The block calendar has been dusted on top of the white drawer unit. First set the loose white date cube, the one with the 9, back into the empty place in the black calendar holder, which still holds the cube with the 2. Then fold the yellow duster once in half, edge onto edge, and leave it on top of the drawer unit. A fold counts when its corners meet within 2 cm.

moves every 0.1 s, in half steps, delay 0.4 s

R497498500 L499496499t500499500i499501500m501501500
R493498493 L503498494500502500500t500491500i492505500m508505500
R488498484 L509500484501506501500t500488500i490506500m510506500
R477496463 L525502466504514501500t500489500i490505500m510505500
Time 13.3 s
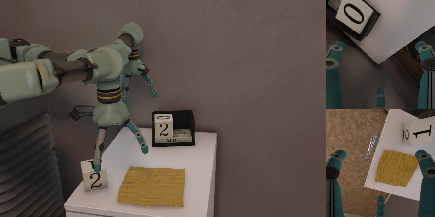C522 R465603434500600500538500592142t500418647i571541647m429541647e413540387 L470601544500600500462500408142t500582647i571459647m429459647e451553477

R466496440 L542506444507524501500t500492500i491505500m509505500
R452496416 L560508422509532502500t500494500i490505500m510505500
R444498401 L572510408510538504500t500495500i497502500m503502500
R439498394 L577512400510542507500t500495500i497502500m503502500
R436498392 L578512398510544507500t500501500
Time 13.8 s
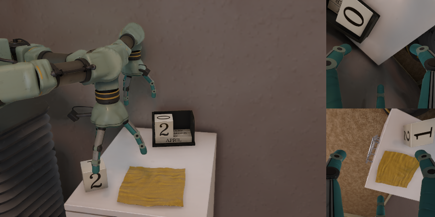C522 R463603432500600500538500592142t500418647i571541647m429541647e412540384 L471602542499600501459500409124t500570647i561465647m439465647e450554476

R438498396 L581514398510544507500t500494501i485509500m515509500
R441498401 L581512398510544507500t500499500i498501500m502501500
R452498419 L578512401509542508500t500495500i495503500m505503500
R466496440 L573512407507540507500t500499499i505497499m495497499
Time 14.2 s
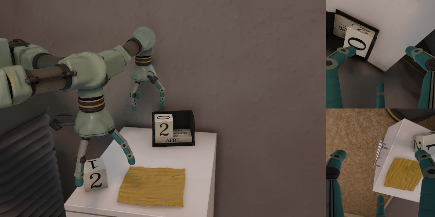C522 R456603418500600500538500592142t500418647i571541647m429541647e404539370 L482603529497600506442504418109t500563647i554469647m446469647e445556468

R478496464 L560510425506532505500
L544508445504524504500
L527504467501514501500i502499500m498499500
hold
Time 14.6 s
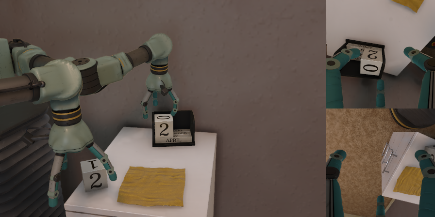C522 R446603401500600500538500592142t500418647i571541647m429541647e392539357 L495606512495599514424505435097t500560647i547473647m453473647e442558464

hold
hold
R499498501 L499498501500500500500
hold
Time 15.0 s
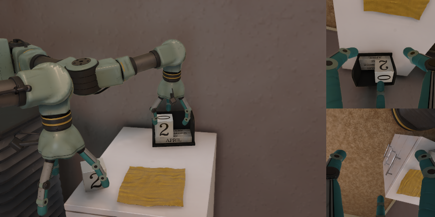C522 R444603397500600500538500592142t500418647i571541647m429541647e388539354 L504608502494598518415504448101t500559647i550471646m450471646e442558465

hold
hold
hold
hold
R497496503 L497496503
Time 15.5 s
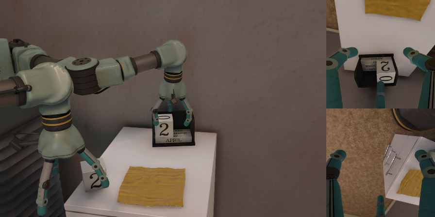C522 R444603397500600500538500592142t500418647i571541647m429541647e388539354 L505608501495598518414504449102t500559647i551471647m449471647e442558465

R497494503 L496494504
hold
hold
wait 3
L503494500499500499500
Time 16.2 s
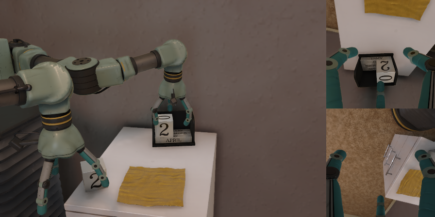C522 R444602397500600500538500592142t500418647i571541647m429541647e388539354 L504607501494598518414504449102t500559647i551471647m449471647e442558465

L513488498497500495500e509502511
L525478493497500489500e512502514
L535468488495500485500e511504515
L544458483493500481500e514498518
L553448477492502476500e517496520
Re503504503 L558442471489504474500e515498522
Re504502504 L563432465489504471500e518498525
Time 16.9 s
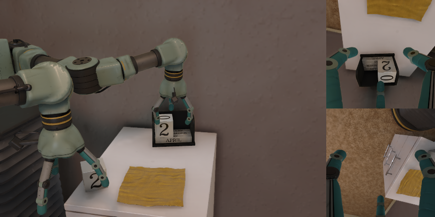C522 R444603397500600500538500592142t500418647i571541647m429541647e388539354 L506606501497599517414506449102t500559647i551471647m449471647e443558466

Re503498503 L566424460487506470500e518494527
Re503498503 L564420453487508470500e520494529
L559420446486512471500e520494529
L553420438487514472500e521494530
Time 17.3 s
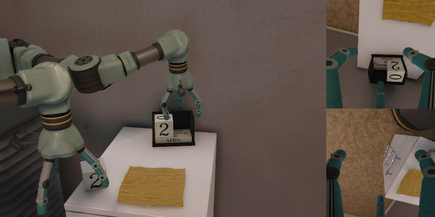C522 R444603397500600500538500592142t500418647i571541647m429541647e388539354 L515599497508599513415514449102t500559647i551471647m449471647e445557468

Re503502503 L545424432487518475500e522494533
L536430427488520481500e519494536
L524442425489522485500e522494536
L514458424490522491500e523494537
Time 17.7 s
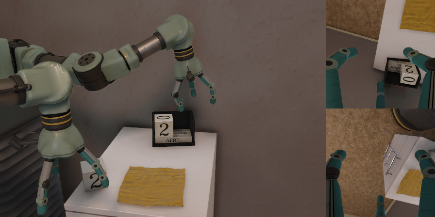C522 R444602397500600500538500592142t500418647i571541647m429541647e388538354 L527585488527596504416526452102t500559647i551471647m449471647e448556473

L505474426493522496500e522496538
Re503502503 L495490431493522502500e521496540
L485506438495520509500e520494537
Re503508500 L477520450498518514500e519494539
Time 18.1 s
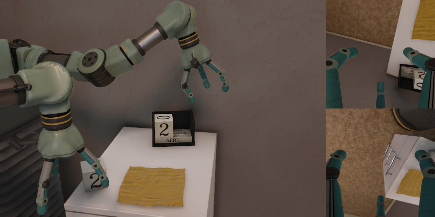C522 R444602397500600500538500592142t500418647i571541647m429541647e388538354 L533575478537593496415532458102t500559647i551471647m449471647e450555477

L472532462500514518500e516496536
L467546473501512523500e518498537
L465554485501508525500e519496536
L461558495503504530500e516496533
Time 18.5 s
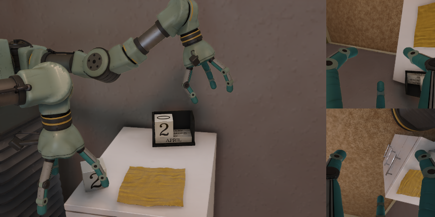C522 R444603397500600500538500592142t500418647i571541647m429541647e388538354 L534573466536593489411531468102t500559647i551471647m449471647e453554482

L459560506503502530500e512494532
Re503500503 L460558515504498531500e511494529
L462556522503496530500e510496528
L462550525503494530500e510496525
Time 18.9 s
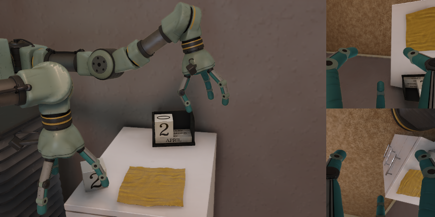C522 R444602397500600500538500592142t500418647i571541647m429541647e388539354 L530579460524596488406521474102t500559647i551471647m449471647e456554487

Re504500501 L463546529503492527500e507500522
Re503506503 L465544530503492524500e505502518
L470536530504492520500e505502515
L473526527504492517500e503500511
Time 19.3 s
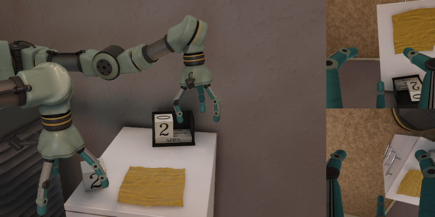C522 R444602397500600500538500592142t500418647i571541647m429541647e388538354 L523590462506599491404504474102t500559647i551471647m449471647e458554493

Re503498503 L477518522502492513500e502498510
L480512517502494510500
L484510512
L486504509500498503500
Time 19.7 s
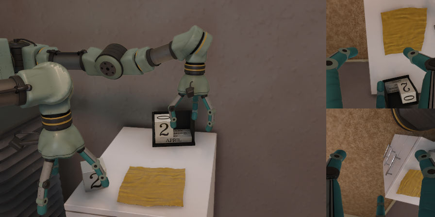C522 R444603397500600500538500592142t500418647i571541647m429541647e388539354 L519597465494600493405492470102t500559647i551471647m449471647e459555495

hold
hold
L492498503
hold
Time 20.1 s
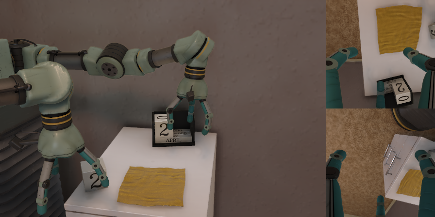C522 R444602397500600500538500592142t500418647i571541647m429541647e388538354 L517600468488599494407487466102t500559647i551471647m449471647e459555497

hold
L476500500500500503500
L463502499e503558527
L449506500500500500500e510576555
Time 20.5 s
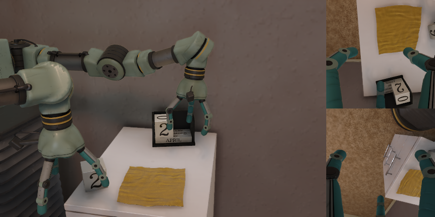C522 R444602397500600500538500592142t500418647i571541647m429541647e388538354 L517601468488599493407486466102t500559647i551471647m449471647e459556498

L442510502e513564581
L433512499500502500500e512544583
L426514498e508532577
L411516495499502504500e504522582
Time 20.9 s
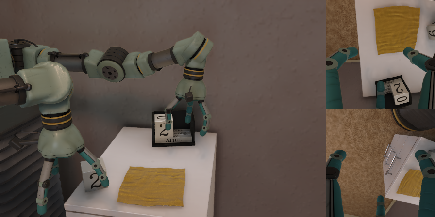C522 R444602397500600500538500592142t500418647i571541647m429541647e388538354 L514601468487599493407485466102t500559647i551471647m449471647e460563501

L389520492e503514589
L369526490497500506500e501506592
L356530489497500506500e499494585
L355530488e498492565
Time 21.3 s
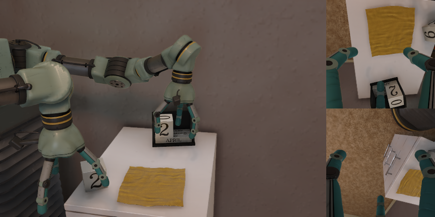C522 R444602397500600500538500592142t500418647i571541647m429541647e388538354 L506603468488599494407487466102t500559647i551471647m449471647e461569512

L355530488499500504500
L358528488499502504500
L358530488497502506500
L363528488
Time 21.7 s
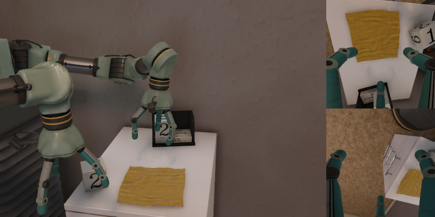C522 R444602397500600500538500592142t500418647i571541647m429541647e388538354 L484608466486599494407485467102t500559647i551471647m449471647e461570531

R497498500 L369526487499500504500
L390520490
L419514492500500503500e502496491
L450508496e503492494
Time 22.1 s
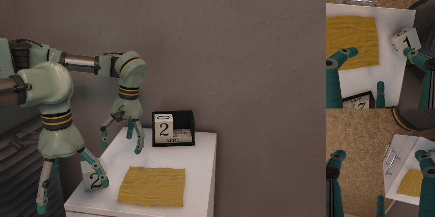C522 R444602397500600500538500592142t500418647i571541647m429541647e388538354 L461614464484599494407483468102t500559647i551471647m449471647e460571536

hold
hold
hold
hold
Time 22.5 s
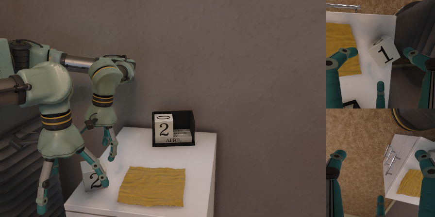C522 R444602397500600500538500592142t500418647i571541647m429541647e388538354 L445617463483598494407482468102t500559647i551471647m449471647e460572535

hold
hold
L499498499
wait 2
L500510503
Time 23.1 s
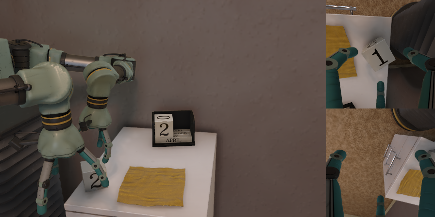C522 R444602397500600500538500592142t500418647i571541647m429541647e388538354 L443618462482598494407481468102t500559647i551471647m449471647e460571535

L500522506
L501532511500498500500
L501536511
L498536509
L499538504
L499544501
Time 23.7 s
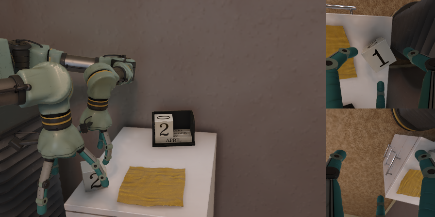C522 R444602397500600500538500592142t500418647i571541647m429541647e388538354 L443621463482598494407481468102t500559647i551471647m449471647e460573536

L499550501e486548501
L499550501
L497542500
L499528501
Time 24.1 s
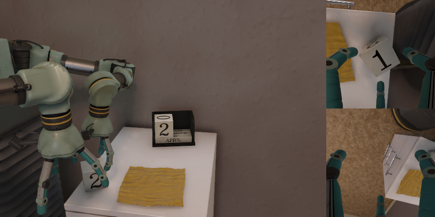C522 R444602397500600500538500592142t500418647i571541647m429541647e388538354 L443626464482598494407481467102t500559647i551471647m449471647e459577537

hold
hold
hold
hold
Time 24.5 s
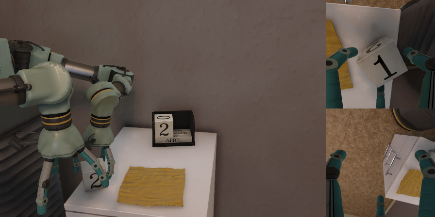C522 R444602397500600500538500592142t500418647i571541647m429541647e388538354 L443634464482598494408481467102t500559647i551471647m449471647e457584537

Lt500491500i493504500m507504500
Lt500487500i489506500m511506500
Li490506500m511506500
Lt500499500i499501500m510506500
Lt500504500i497502500m502501500
Lt500500499i491504499m506503499
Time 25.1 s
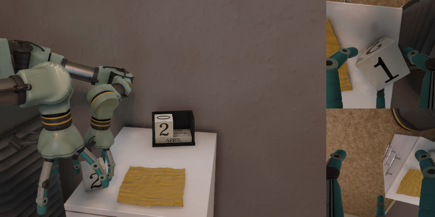C522 R444602397500600500538500592142t500418647i571541647m429541647e388538354 L443636464482598494407481467098t500557647i550471647m450471647e456585538

Lt500495499i486507498m510505498
hold
Lt500496500
Lm511504499
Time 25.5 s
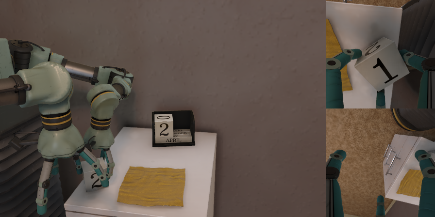C522 R444602397500600500538500592142t500418647i571541647m429541647e388538354 L443636464482598494407481467082t500551647i543476647m459477647e456585538

hold
hold
Li488505499
hold
hold
hold
Li489504499
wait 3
L499488499i488504498m511503498
L499474499
L509456508500508500500
L527444527500522500500
L552436550500540500500e506460532
L576436568500556500500
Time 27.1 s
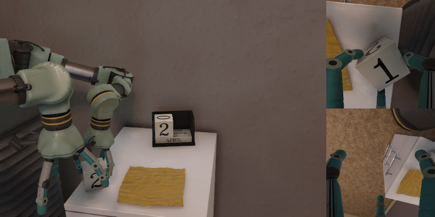C522 R444602397500600500538500592142t500418647i571541647m429541647e388538354 L443635464482598494408481467080t500549646i542477647m459478647e457584537

L592440580500568500500
L600444587500572500500
L600446590500574500500
L600448590500576500500
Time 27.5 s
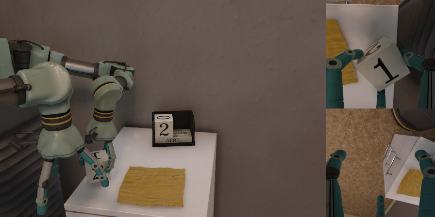C522 R444602397500600500538500592142t500418647i571541647m429541647e388538354 L448627469482598496404481480080t500549646i542477646m459478646e458577541

L600448590501576499500
L600450590500576497500e500450524
L600450590501576499500e500442521
L598450591500576500500e500438518
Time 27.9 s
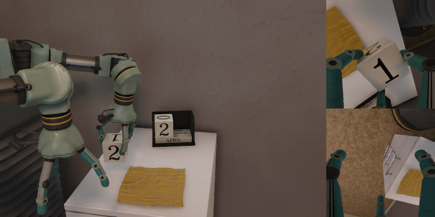C522 R444602397500600500538500592142t500418647i571541647m429541647e388538354 L464618483481598503404481518080t500549646i542477646m459478646e457570549

Re504508501 L600452590500578500500e499444516
L600460592500578500500e499458510
L603472592501580499500e500476503
L604482594500580497500e500498500
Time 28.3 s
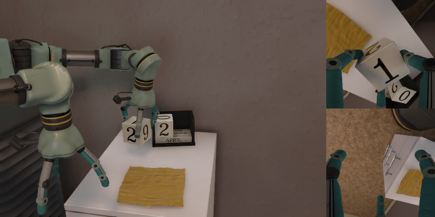C522 R444602397500600500538500592142t500418647i571541647m429541647e388538354 L481611497485598511420481557080t500549646i542477646m459478646e457562553

L601492591500578497500
L594498587500574497500
L579502574501564499500
L558502555501548499500
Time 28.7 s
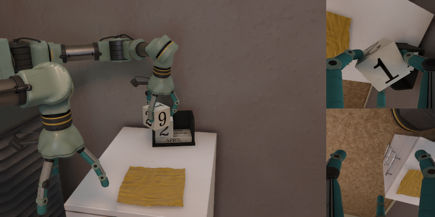C522 R444603397500600500538500592142t500418647i571541647m429541647e388539354 L495606511489598515447481582080t500549646i542477646m459478646e456557555

L534500534503530500500m512502499
L515498516
L504496504501506499500
Li488504499
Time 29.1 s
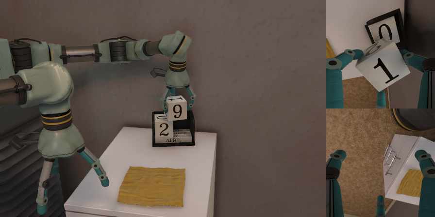C522 R444602397500600500538500592142t500418647i571541647m429541647e388539354 L512605525497598518484482597080t500549646i542477646m459478646e457560555

hold
L496496499501500499500
Lm511504498
Li487504498
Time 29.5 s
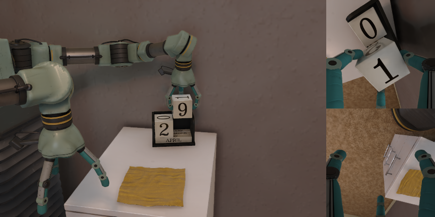C522 R444602397500600500538500592142t500418647i571541647m429541647e388539354 L517606530499598519497481598080t500549646i542477646m459477647e457562553

hold
L497496495
L497498492501502499500
L497500489
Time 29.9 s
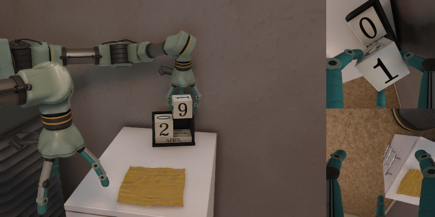C522 R444602397500600500538500592142t500418647i571541647m429541647e388539354 L517606530499598519497481598080t500549646i543477647m459477647e457562553

L495500488
L495498490499502499500
L497498495
L497500497m512503499
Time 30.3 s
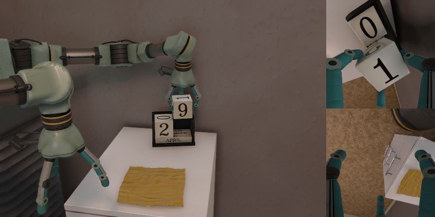C522 R444602397500600500538500592142t500418647i571541647m429541647e388539354 L517606529500598520498480598080t500549646i542477646m459478646e457562553

L497504500i487503499
L499506499
L500506500
L500506500i488504498m512503498
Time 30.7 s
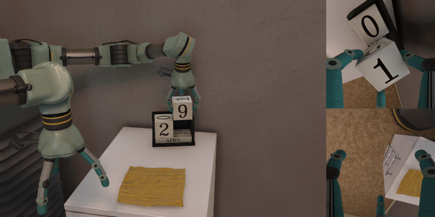C522 R444602397500600500538500592142t500418647i571541647m429541647e388539354 L516607528500598519499481598080t500549646i542477646m459478646e457563553

L500508500
L499510499
L499512499
hold
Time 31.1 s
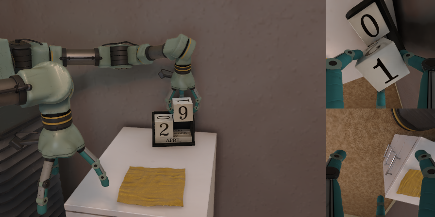C522 R444602397500600500538500592142t500418647i571541647m429541647e388539354 L517608528500598519499481598080t500549646i542476647m459477647e457564553

hold
hold
hold
hold
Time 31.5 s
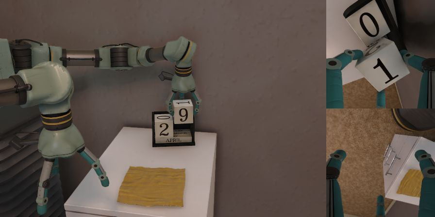C522 R444602397500600500538500592142t500418647i571541647m429541647e388539354 L517611528500598519499481598080t500549646i542476646m459477647e457565552

L496496499
L494494497
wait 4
L497502500501500501500
L497510500
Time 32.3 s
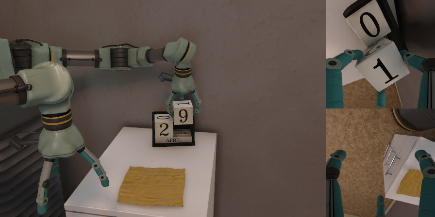C522 R444602397500600500538500592142t500418647i571541647m429541647e388539354 L517611528500598519499481598080t500549646i542476646m459477647e457566553

L497522500m513502499
L497532500503502500500
L496540499
L496544499m513503498
L497544497
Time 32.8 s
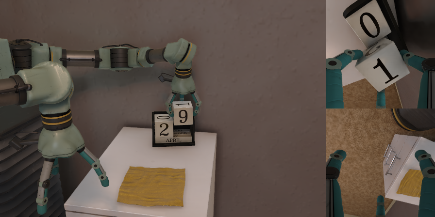C522 R444602397500600500538500592142t500418647i571541647m429541647e388539354 L517612528500598520499480598080t500549646i542476646m459477647e457566552

L499542499
L497534500
L496524502
L496518502
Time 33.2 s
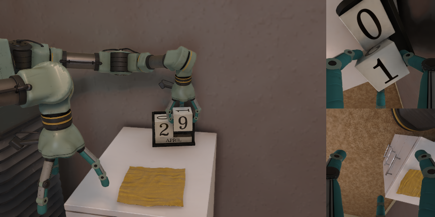C522 R444602397500600500538500592142t500418647i571541647m429541647e388539354 L517619528500598521500479598080t500548646i542476646m459477647e456570552

L496512502
L497506500
L497502500t500498500i490503499m509502499
Lt500499500i497501500m503501500
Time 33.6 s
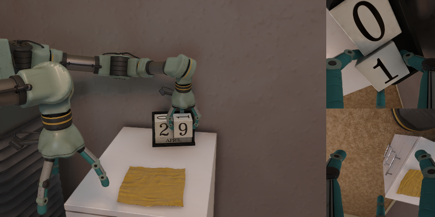C522 R444602397500600500538500592142t500418647i571541647m429541647e388539354 L517626528500598521500479598080t500548646i542476646m459477647e456574552

Lt500501500i501500500m499500500
Lt500502500i502499500m498499500
Lt500504500i502498500m497498500
Lt500504500i503498500m497497500
hold
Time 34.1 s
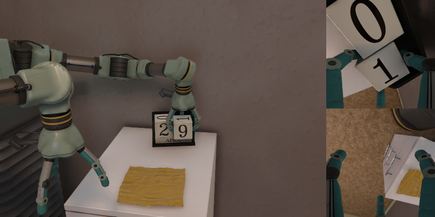C522 R444602397500600500538500592142t500418647i571541647m429541647e388539354 L517627528500598520500480598081t500549646i543476647m459477647e456575552

Li501499500m498498500
hold
hold
hold
hold
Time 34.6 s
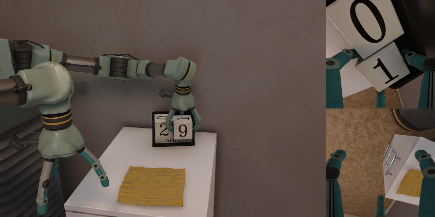C522 R444602397500600500538500592142t500418647i571541647m429541647e388539354 L517628528500598521500479598090t500554646i546474646m454474647e456575552

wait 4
L497482500
L497466500
L497442500
L501430496500502500500
L516432482500514503500
L534446466500526506500
L550468451499538507500
L557488446499544510500
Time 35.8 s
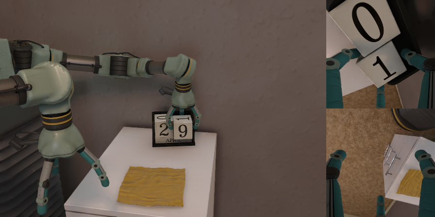C522 R444602397500600500538500592142t500418647i571541647m429541647e388539354 L517624528500598521500479598090t500554646i546474646m454474647e456573552

L555510447500544508500
L541540464500536506500
L523568480501524501500
L508586497
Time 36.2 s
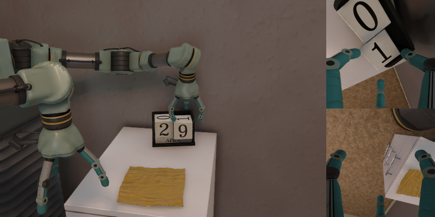C522 R444602397500600500538500592142t500418647i571541647m429541647e388539354 L523615523500598520514480597090t500554646i546474646m454474647e460567539

L500586506
L496564513
L495538517500500500500
L493514523
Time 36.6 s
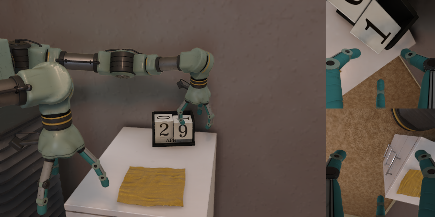C522 R444603397500600500538500592142t500418647i571541647m429541647e388539354 L529620517499598520532482593090t500554646i546474646m454473647e462565526

L493502526
L492496527
L493496526
L493496526
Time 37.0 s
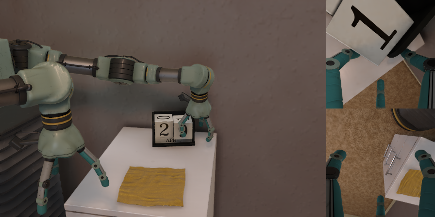C522 R444602397500600500538500592142t500418647i571541647m429541647e388539354 L530632519500598520534481592090t500554646i546474646m454473647e461570524

L493496523
L494498516
Li501500500
hold
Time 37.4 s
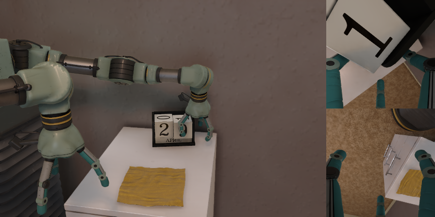C522 R444602397500600500538500592142t500418647i571541647m429541647e388539354 L530633523500598520534481592091t500554646i546473646m454473647e461571527

hold
hold
hold
L492494500
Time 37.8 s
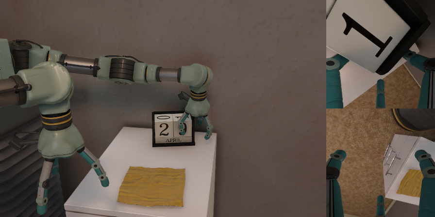C522 R444602397500600500538500592142t500418647i571541647m429541647e388539354 L530633526500598520534481592091t500554646i546473646m454473647e461571529

L490496502i501501500
L490496502
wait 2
L494494497
L494490486
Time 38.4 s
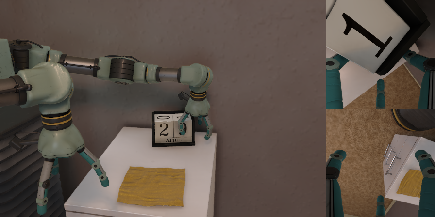C522 R444602397500600500538500592142t500418647i571541647m429541647e388539354 L530633526500598520534481592091t500553646i546473646m454473647e461572529

L496482472
L495458458
L494434446t500496500i496502500m503502500
L486422429497504500500t500488500i489505500m510506500
L480428409494508500500t500488500i489505500m510506500
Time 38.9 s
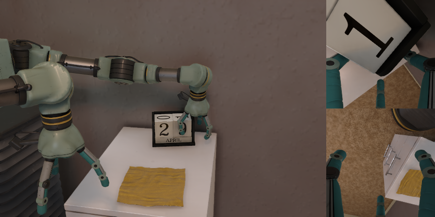C522 R444602397500600500538500592142t500418647i571541647m429541647e388539354 L530632526500598520534481592091t500554646i547474646m454473647e461572529

L469464391493512502500t500488500i489506500m510506500
L461500382490514502500t500488500i490506500m511506500
L455530376489516503500t500488500i490506500m511506500
L452544377487518502500t500493500m507504500
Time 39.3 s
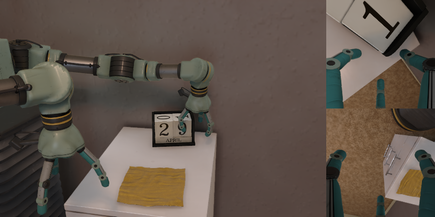C522 R444602397500600500538500592142t500418647i571541647m429541647e388539354 L530625518500598520534481592082t500549647i543476647m457475647e462568526

L454548375486520504500t500496499i495503499m505503498
L454550375487520502500t500497500i498501500m503502500
L455548376487518502500i498501499m503502499
L455548376487518502500t500495499i494504498m507504498
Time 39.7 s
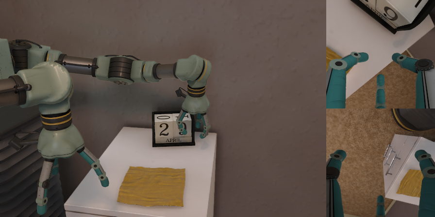C522 R444602397500600500538500592142t500418647i571541647m429541647e388539354 L525622500500599515541486590052t500533647i530483647m470483647e461570521

L457546381487518502500t500499500i499501500m501500500
L460544389489518501500t500496499i495503499m504502499
L467534411490514499500t500501501i501499502m498499502
L475522438493510499500i501499501m498499501
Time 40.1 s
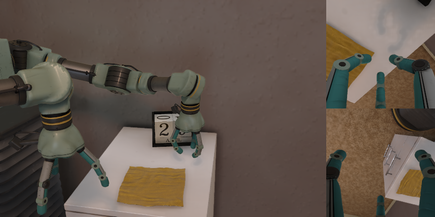C522 R444602397500600500538500592142t500418647i571541647m429541647e388539354 L518631479500600509551493586041t500528646i526485646m476486646e460577513

L484510467
L491504486497502500500
Lt500501500
hold
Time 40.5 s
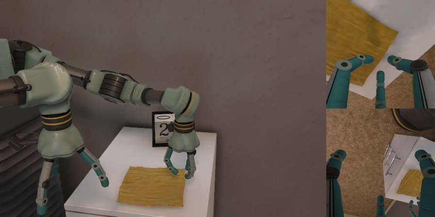C522 R444602397500600500538500592142t500418647i571541647m429541647e388539354 L513639460500600502559498581033t500525646i522488646m479488646e457581503

hold
hold
hold
L497496503
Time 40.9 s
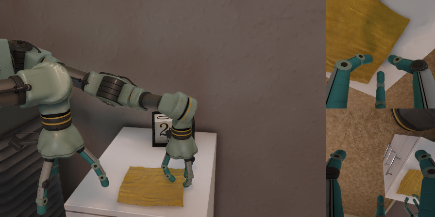C522 R444602397500600500538500592142t500418647i571541647m429541647e388539354 L511640456500600500561500580038t500527647i524486646m477486647e456581500

L499496504
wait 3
L496506502
L496516502
L496526502
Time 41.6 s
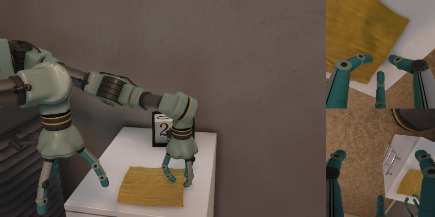C522 R444602397500600500538500592142t500418647i571541647m429541647e388539354 L511640456500600500561500580038t500527647i524486646m477486647e456581500

L496528502
L496520502
hold
hold
Li500500501
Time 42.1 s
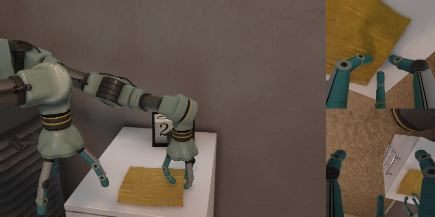C522 R444602397500600500538500592142t500418647i571541647m429541647e388539354 L511643456500600500561500580038t500527647i524486646m477486647e455582499

hold
Lt500496500i498502501m503502500
Lt500495500i497502501m504502500
Lt500495500i497502500m504502500
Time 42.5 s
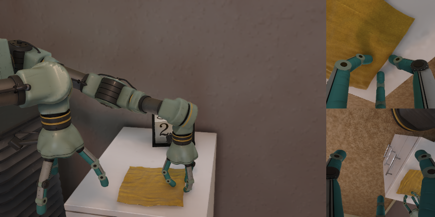C522 R443602397500600500538500592142t500418647i571541647m429541647e388539354 L511645456500600500561500579038t500527647i523486646m477486646e455582498

Lt500495500i496502500m504502500
Lt500495500m504502500
Lt500495500i497502501m504503500
Lt500495500i497502501m504503500
Lt500495500i497502501m504503500
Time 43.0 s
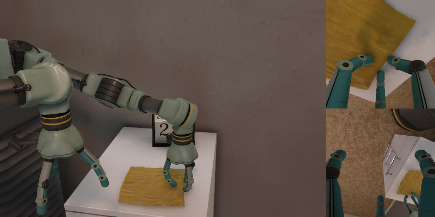C522 R443602397500600500538500592142t500418647i571541647m429541647e388539354 L511645456500600500561500579031t500523647i521488646m480488646e455582498

Lt500495500i496502500m504502500
Lt500495500i496502500m504502500
Lt500495500i496502500m504502500
Lt500495500m504503500
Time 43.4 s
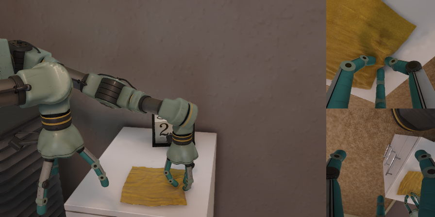C522 R443602397500600500538500592142t500418647i571541647m429541647e388539354 L512645456500600500561500579019t500517647i516491646m485491647e455582498

Lt500495500i497502501m504503500
Lt500495500i497502501m505503500
Lt500494499i496502500
Lt500493499i495503500
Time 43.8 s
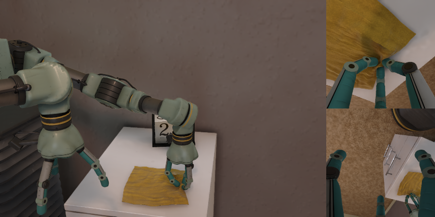C522 R444602397500600500538500592142t500418647i571541647m429541647e388539354 L512645456500600500561500579009t500511647i512493646m489493647e455582498

Lt500494497i495502498m506504497
Lt500488493i487507492m515509491
Lt500481489i479512486m522513485
Lt500479488i477513485m525514483
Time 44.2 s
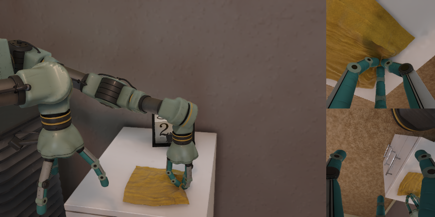C522 R443602397500600500538500592142t500418647i571541647m429541647e388539354 L512644456500600500561500579005t500508649i510494648m490494648e455582498

Li478512485
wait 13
L488492505500500500500
L482478505e504502528
L472456507498500496500e511506550
L464436508498500493500
L451428510498500490500
L441432512499500489500
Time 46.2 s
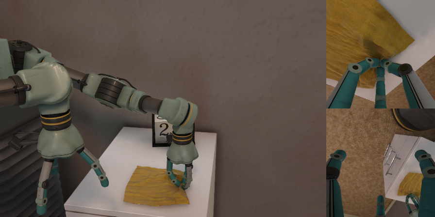C522 R444602397500600500538500592142t500418647i571541647m429541647e388539354 L512645456500600500561500579003t500507648i509495647m491494648e455583499

L433444512499502486500
L424456513498502482500
L416474513497502479500
L413488513496502478500
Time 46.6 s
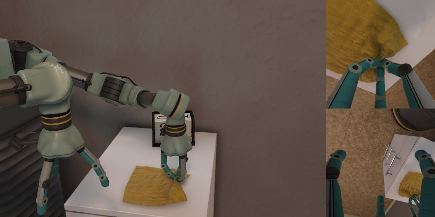C522 R444602397500600500538500592142t500418647i571541647m429541647e388539354 L507637456504600499561498579003t500507648i509495647m491494648e457584509

L413506513496502478500
L417520512496502478500
L428530511498500482500
L441536509498500485500
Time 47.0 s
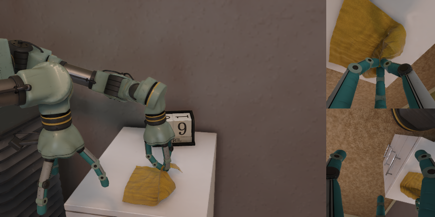C522 R444602397500600500538500592142t500418647i571541647m429541647e388539354 L496629458514599498561493579003t500507648i509495647m491494648e458585522

L455536508499500489500
L463536505500500492500
L469534504500502494500e481538507
L475530504500502494500
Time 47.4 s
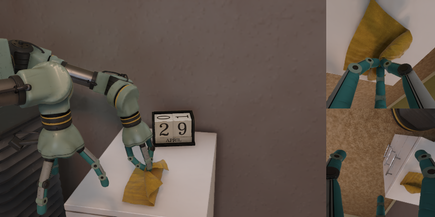C522 R444602397500600500538500592142t500418647i571541647m429541647e388539354 L483632460527596496560487579003t500507648i509495647m491494648e456589530

L482520502
hold
hold
hold
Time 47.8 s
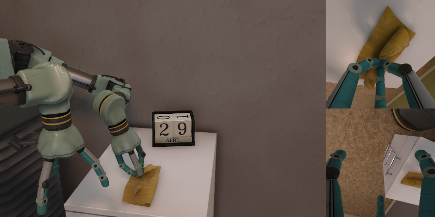C522 R444602397500600500538500592142t500418647i571541647m429541647e388539354 L477638461532595496559484579003t500507648i509495647m491494648e453594533

hold
hold
L500498500
L501498499
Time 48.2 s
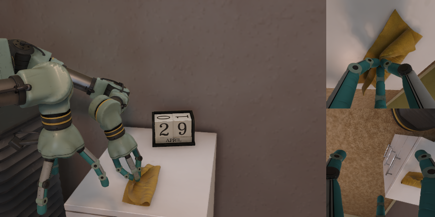C522 R444602397500600500538500592142t500418647i571541647m429541647e388539354 L475641461534594495560483578003t500507648i509495647m491494648e451597533

hold
hold
hold
hold
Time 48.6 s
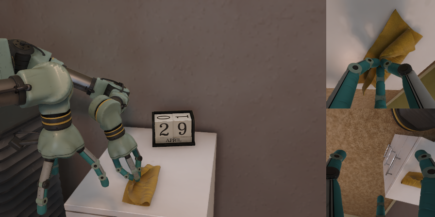C522 R444602397500600500538500592142t500418647i571541647m429541647e388539354 L475641461533594495560483578003t500507648i509495647m491494648e451597533

hold
hold
L506486500499498499500
L513474498498498496500
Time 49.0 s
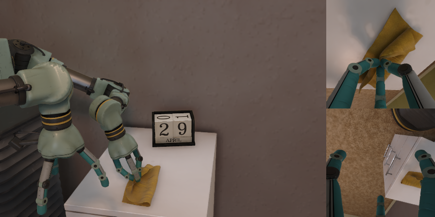C522 R444602397500600500538500592142t500418647i571541647m429541647e388539354 L475641461533594495560483578003t500507648i509495647m491494648e451597533

L528460496498498493500
L539452495497498489500
L553458491496498486500
L558470490495496482500
L535496494495496479500
L506516500495496479500
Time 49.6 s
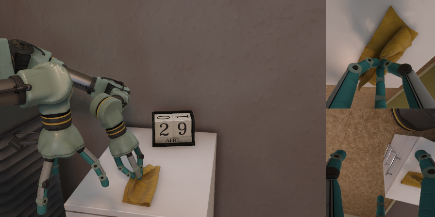C522 R444602397500600500538500592142t500418647i571541647m429541647e388539354 L478637461536593495559482579003t500507648i509495647m491494648e453595532

L478530504
L469534507498498490500
L468532506
L472528504
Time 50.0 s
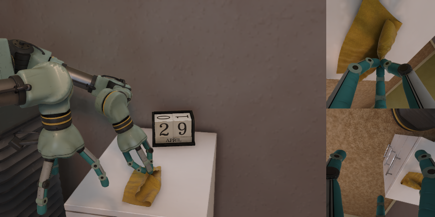C522 R444603397500600500538500592142t500418647i571541647m429541647e388539354 L486633459544589493555479581003t500507648i509495647m491494648e453595532

L480518504
hold
hold
hold
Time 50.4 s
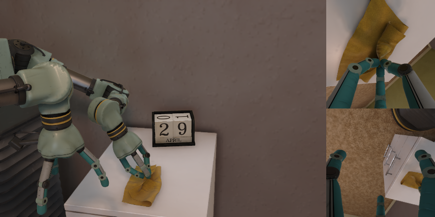C522 R444602397500600500538500592142t500418647i571541647m429541647e388539354 L482638460549587493553477581003t500507648i509495647m491494648e450599533

hold
hold
L497496500498500490500
L494496500495500482500
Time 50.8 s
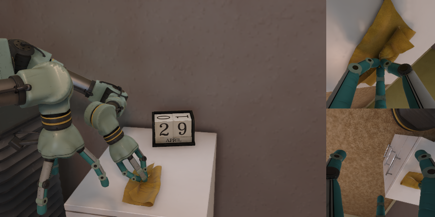C522 R444602397500600500538500592142t500418647i571541647m429541647e388539354 L480641460550587493553476581003t500507648i509495647m491494648e449601534

L492496500494498473500
L493496502493498472500t500481489m524514483
L493496502495498479500t500489492i486508490m516510488
Lt500504497i500500497m501501496
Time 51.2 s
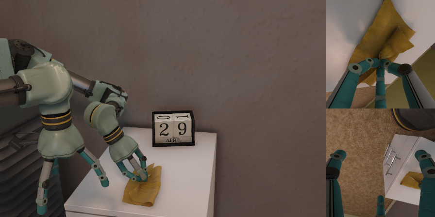C522 R444602397500600500538500592142t500418647i571541647m429541647e388539354 L480641460551586492553476582003t500507648i509495647m491494648e449601534

Lt500515499i510494500m491495499
Lt500516500i512493501m489494500
Lt500513501i511493502m489494501
Lt500504500i505497500m495497500
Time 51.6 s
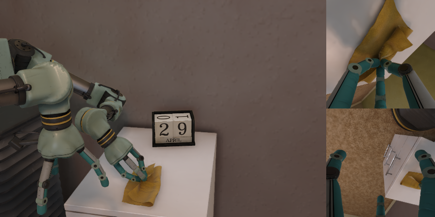C522 R444602397500600500538500592142t500418647i571541647m429541647e388539354 L480640460562577490548472583003t500507647i509495646m490494648e447605535

Li501499500
Lt500499500
Li499501500m501501500
Lt500496499i495503498m505503498
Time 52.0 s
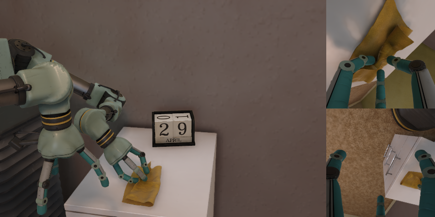C522 R444602397500600500538500592142t500418647i571541647m429541647e388539354 L480640460563577490548472583030t500524646i520489647m480489647e446605536

Lt500493497i491506496m510505496
Lt500494498
Lt500498499i497502499m503502499
L497496500t500501501i501499501m499500501
L494486500m497499502
L490474502i503498502m497498502
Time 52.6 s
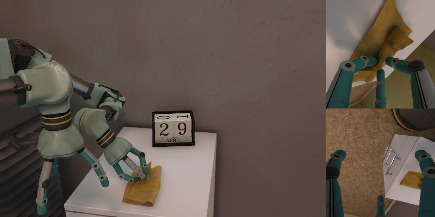C522 R444602397500600500538500592142t500418647i571541647m429541647e388539354 L480640460563577490548472583018t500518644i514492644m486492644e447605536

L485458502502500504500t500501501
L483448504502500510500t500505502i506496502m494497502
L485434502504500528500
L490426502507500544500m496498501
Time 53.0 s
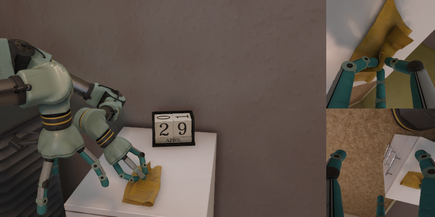C522 R444602397500600500538500592142t500418647i571541647m429541647e388539354 L479640460563577490548472583017t500518645i514492644m486492644e447605536

L493420502510500558500t500501500
L493420502512500562500e550396475
L492430500507500555500
L492446500505500542500
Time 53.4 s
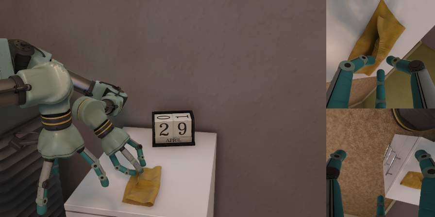C522 R444602397500600500538500592142t500418647i571541647m429541647e388539354 L477632461557582491550474583028t500523647i519489646m481489646e449602534

L492466500503500527500
hold
hold
hold
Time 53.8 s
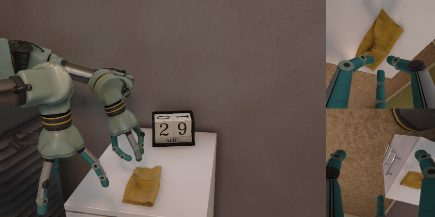C522 R444603397500600500538500592142t500418647i571541647m429541647e388539354 L475620461528596496556487582030t500523647i520488646m480489647e457585531

hold
L497510500500500503500t500508500i507496500m493495500
L494522500500498508500t500517500i515492500m485491500
L492538500502498515500t500519500i517491500m483490500
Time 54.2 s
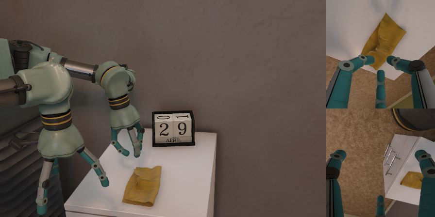C522 R444602397500600500538500592142t500418647i571541647m429541647e388539354 L475618461520598497557491582030t500523647i520488646m480489647e459580530

L492546500503496521500i512493500
L490552502503498524500
L490552502503496524500m498499500
L490554502503496524500e485540487
L489552501503496524500e485540484
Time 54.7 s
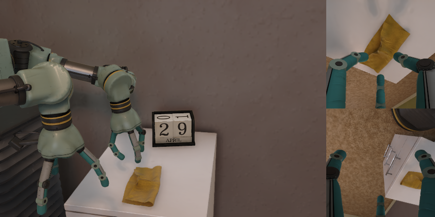C522 R444602397500600500538500592142t500418647i571541647m429541647e388539354 L474622461515599497557493582063t500540647i534481647m466480647e458582530

L489548501503496521500
L492540500502498518500
L494524500
hold
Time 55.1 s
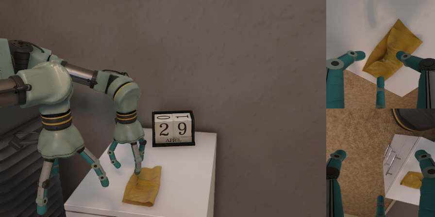C522 R444602397500600500538500592142t500418647i571541647m429541647e388539354 L472632461499600499555501583071t500544647i537478647m463478647e456589528

hold
L499498501
hold
L499498501
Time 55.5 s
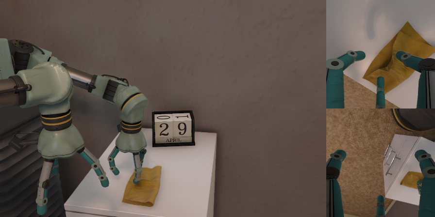C522 R444603397500600500538500592142t500418647i571541647m429541647e388539354 L471637461491600501554504584071t500544647i537478647m463478647e455592527

L499502501
L499512501
L499522501
L497530500
L497532500
L497532500
L499524501
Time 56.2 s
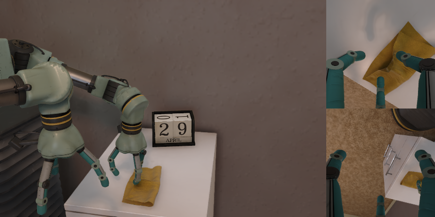C522 R444602397500600500538500592142t500418647i571541647m429541647e388539354 L471639461491600501554504584071t500544647i537478647m463478647e454593527

hold
Lt500503500i502499500m496499500
L497506503m496498500
L496506504t500506500i504498500m493497500
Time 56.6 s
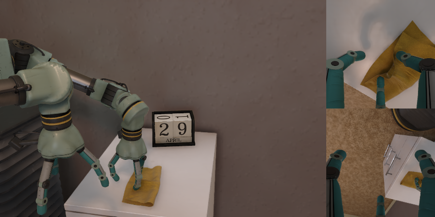C522 R444602397500600500538500592142t500418647i571541647m429541647e388539354 L470644461491600501554504584071t500544647i537478647m463478647e453596527

L495506506t500507500m492497500
L495506506t500510500i505497500m490495501
L493506505t500510500m490495501
L493506505t500511501i505497500m488493501
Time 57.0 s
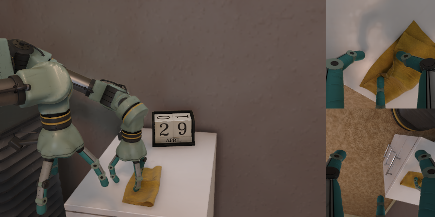C522 R443602397500600500538500592142t500418647i571541647m429541647e388539354 L471644461492600500554504584072t500544646i539478647m463478646e452597526

L493506505t500509501i503498500m488493501
L493506505t500510500i504498500m486491500
L493506505m488492500
L493506505t500510499i504498500m487491499
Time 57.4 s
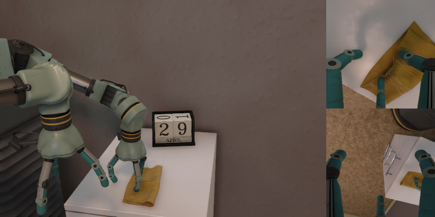C522 R443602397500600500538500592142t500418647i571541647m429541647e388539354 L470644462492600500554504584084t500552646i544475647m458477646e452597527

Li503498500m488492499
L495506503t500508500i505497500m487491499
L495504503t500505500m490492499
L493504505t500506500i504497500m489492499
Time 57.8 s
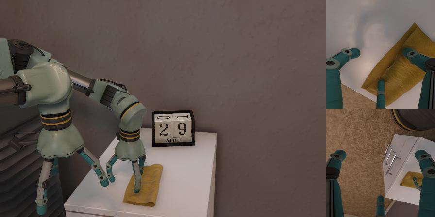C522 R443602397500600500538500592142t500418647i571541647m429541647e388539354 L469644462493600500555504584097t500559646i547473647m451473646e452597528

L493504505i503498500
L492504503t500507499i504498500m490492498
L492504503m493493498
Lt500507499i504498500m492493498
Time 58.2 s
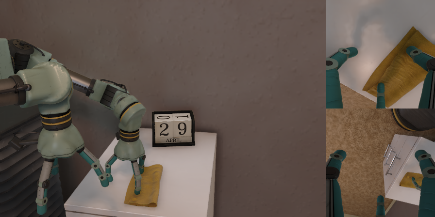C522 R444602397500600500538500592142t500418647i571541647m429541647e388539354 L469644462492600500554504584111t500565646i552470647m443468646e452597528

L493504505m496496499
Lt500503500m499499500
Lt500501500m502500500
Lt500493502i495503501m507504503
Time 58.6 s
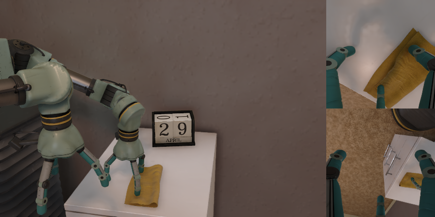C522 R444602397500600500538500592142t500418647i571541647m429541647e388539354 L468645462492600500554504584125t500571646i556468647m435462645e452597529

Lt500485502i486508501m516510504
Lt500478502i478512500m525515504
Lt500479501i480512499m525516503
Li489506499m517511501
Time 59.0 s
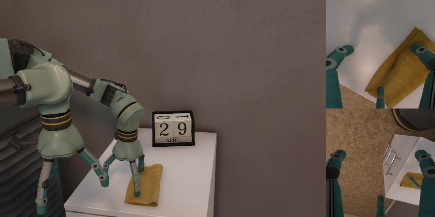C522 R443602397500600500538500592142t500418647i571541647m429541647e388539354 L468645463492600501555504584130t500573645i558466647m433460645e452597529

Lt500494499i498501499m508506499
L496500504t500497499
L496486504t500496499e504494496
L496462504t500493499i498501499m504503499e512476495
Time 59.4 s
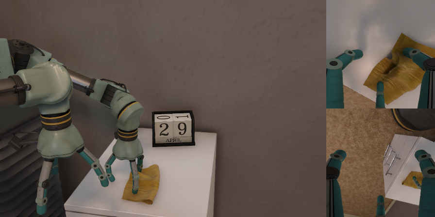C522 R443602397500600500538500592142t500418647i571541647m429541647e388539354 L468644463493600500554504584089t500555647i539477647m450470648e452597529

L497436503m503502499e521456497
L497408500t500504500i507496500m499500499e531430498
L497390500t500515501i515491501m490495500e534416498
L499392499t500520501i521488501m483490500
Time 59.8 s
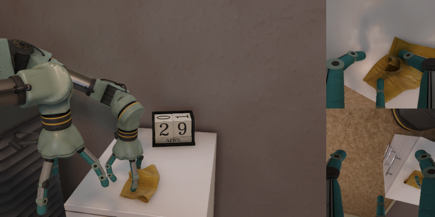C522 R444603397500600500538500592142t500418647i571541647m429541647e388539354 L468644463492600500554504584077t500548646i537479646m457475647e452597529

L499412501t500519500i517490500m484491500
L499442501t500512500
L499468501
hold
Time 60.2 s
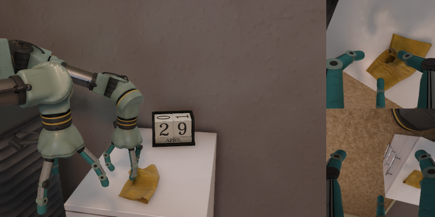C522 R444602397500600500538500592142t500418647i571541647m429541647e388539354 L467632463492600500554504584083t500550646i542476647m457475647e456588530

hold
Lt500499500
hold
L497500500t500498500m501500500
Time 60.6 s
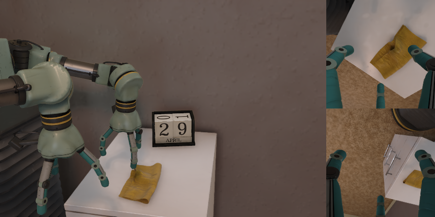C522 R444602397500600500538500592142t500418647i571541647m429541647e388539354 L467621463492600500554504584119t500569647i558466647m442466647e459578530

L497508503t500494500i493504501m507504501
L495522506t500498500i498501500m502501500
L492542512500502500500t500494501i492505501m508505501
L491560516t500501500i502499500m498499500
L491572519e475570513
L491576519500502500500m496498499
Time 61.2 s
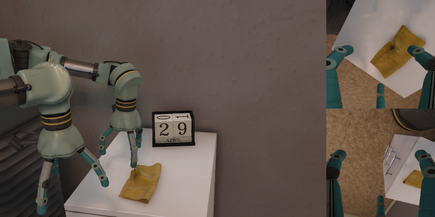C522 R444602397500600500538500592142t500418647i571541647m429541647e388539354 L467621463491600501554504584116t500566647i557467647m443467647e459578530

L492572517
L492562515500502500500
L495548509
L496536504
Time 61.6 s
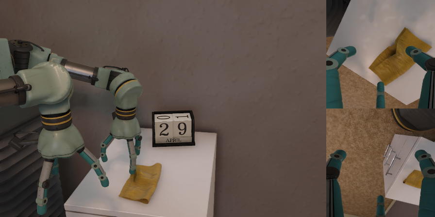C522 R444602397500600500538500592142t500418647i571541647m429541647e388539354 L466631465491600501555504583113t500565647i556468647m444468647e456588532

L497528503
L499524501
L497516500
Lt500502500i502499500m498499500
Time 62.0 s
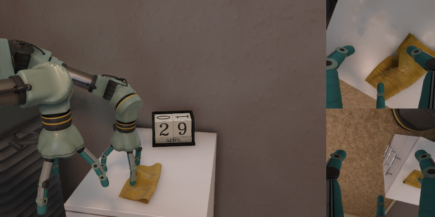C522 R444602397500600500538500592142t500418647i571541647m429541647e388539354 L465640467491600501556505583115t500565647i557467647m443468647e453594534

Lt500502500
Lt500502500
L496504502m498499500
Lt500503499i502499499m496498500
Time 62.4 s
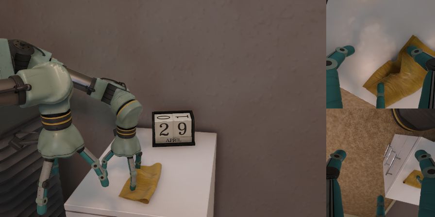C522 R443602397500600500538500592142t500418647i571541647m429541647e388539354 L466644468492600501556504583115t500566647i557467647m444467646e451597534

Lt500504499
L496504502t500505500i503499500m495497500
Lt500504500i502499500
L493504502
hold
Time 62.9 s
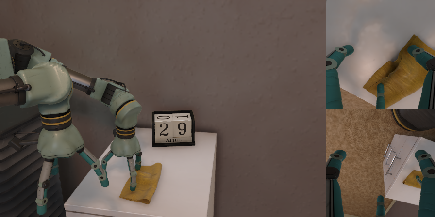C522 R444603397500600500538500592142t500418647i571541647m429541647e388539354 L465644468492600501556504583121t500568646i559466647m441466646e451597534

Lt500502500i501499500m498499500
Lt500502501
Lt500503501i503498500m498498501
L496502502
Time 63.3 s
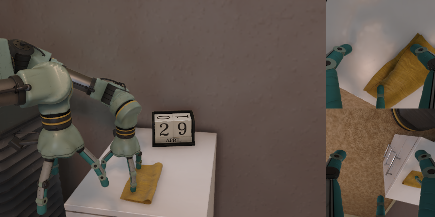C522 R444602397500600500538500592142t500418647i571541647m429541647e388539354 L465644468492600501556504583128t500573646i561465647m437463646e451598534

L493504502
hold
Lm499498499
L496504502
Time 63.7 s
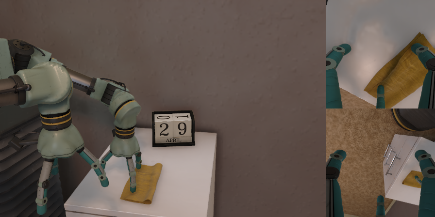C522 R443602397500600500538500592142t500418647i571541647m429541647e388539354 L465644468492600501556504583133t500575647i564463647m435463647e451597534

Lt500496500i496503501m502500500
Lt500492501i490506502m508504502
Lt500488502i486508503m513507503
L496500502t500491502i491505502m511506503
L496496502t500495501i497501500m506503501
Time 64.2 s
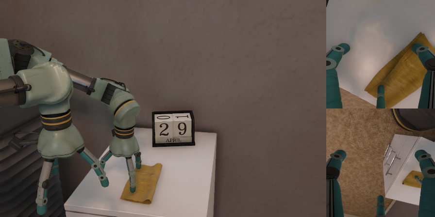C522 R444602397500600500538500592142t500418647i571541647m429541647e388539354 L465644468492600501556504583134t500576647i565463647m435463647e451597534

L496492502t500498500i502498499m501501500
L496486502t500500499i504498498
L496474502t500500499m499500499
L499460501t500499499e511478497
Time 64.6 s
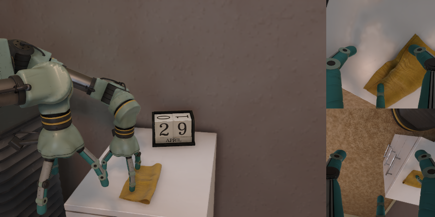C522 R443602397500600500538500592142t500418647i571541647m429541647e388539354 L465644468492600500556504583114t500568648i552470649m442466649e451597534

L499436501t500508499i509495499m493496498e518460498
L499418501
L500404500m495497499
L497404500t500502500
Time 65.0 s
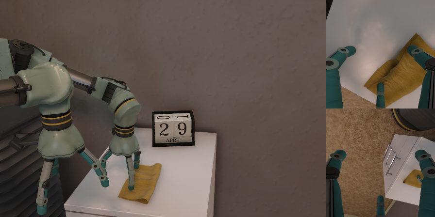C522 R444603397500600500538500592142t500418647i571541647m429541647e388539354 L464643468491600501556504583116t500567647i555468648m442467648e452596534

L497418500500502500500
L497440500
L499464501
hold
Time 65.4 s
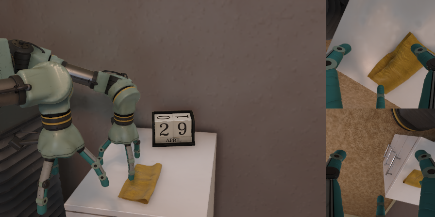C522 R444602397500600500538500592142t500418647i571541647m429541647e388539354 L464631468491600501556504583131t500574646i563464647m436463647e456587535

hold
hold
hold
L490490505t500507500i507496500m493496500
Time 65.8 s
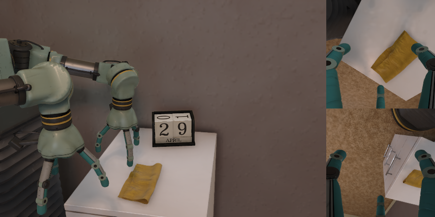C522 R444602397500600500538500592142t500418647i571541647m429541647e388539354 L464620468491600501557504582132t500575647i564463647m436463647e459577535

L481478510
L463456520
L446436530e506452527
L434424538e505440537
L431422541e503438532
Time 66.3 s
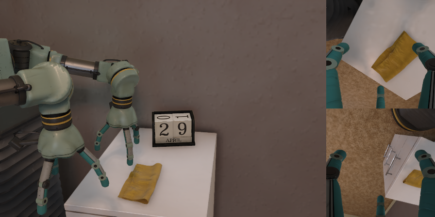C522 R444602397500600500538500592142t500418647i571541647m429541647e388539354 L464619468491600501556504582142t500579647i568461647m431461647e459577535

L442434534
L459452525
L477472514
hold
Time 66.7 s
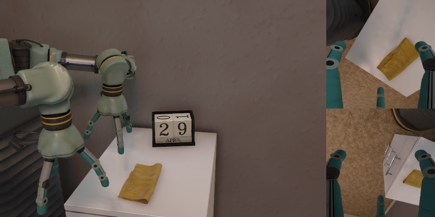C522 R444602397500600500538500592142t500418647i571541647m429541647e388539354 L454608473492600500557504582142t500582646i571459647m429459647e460567541

hold
hold
hold
hold
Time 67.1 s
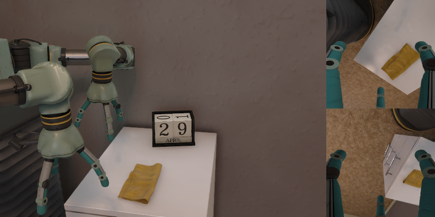C522 R444602397500600500538500592142t500418647i571541647m429541647e388539354 L449603477492600500557504582142t500582646i571459647m429459647e460562544

hold
hold
hold
hold
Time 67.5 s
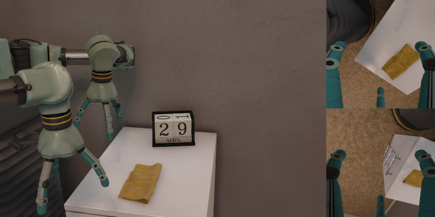C522 R444602397500600500538500592142t500418647i571541647m429541647e388539354 L449602477491600501557504582142t500582646i571459647m429459647e460562544

hold
hold
hold
hold
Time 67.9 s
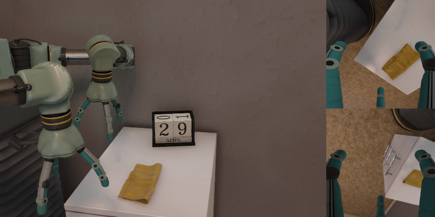C522 R444602397500600500538500592142t500418647i571541647m429541647e388539354 L449602477491600501557504582142t500582646i571459647m429459647e460562544

done
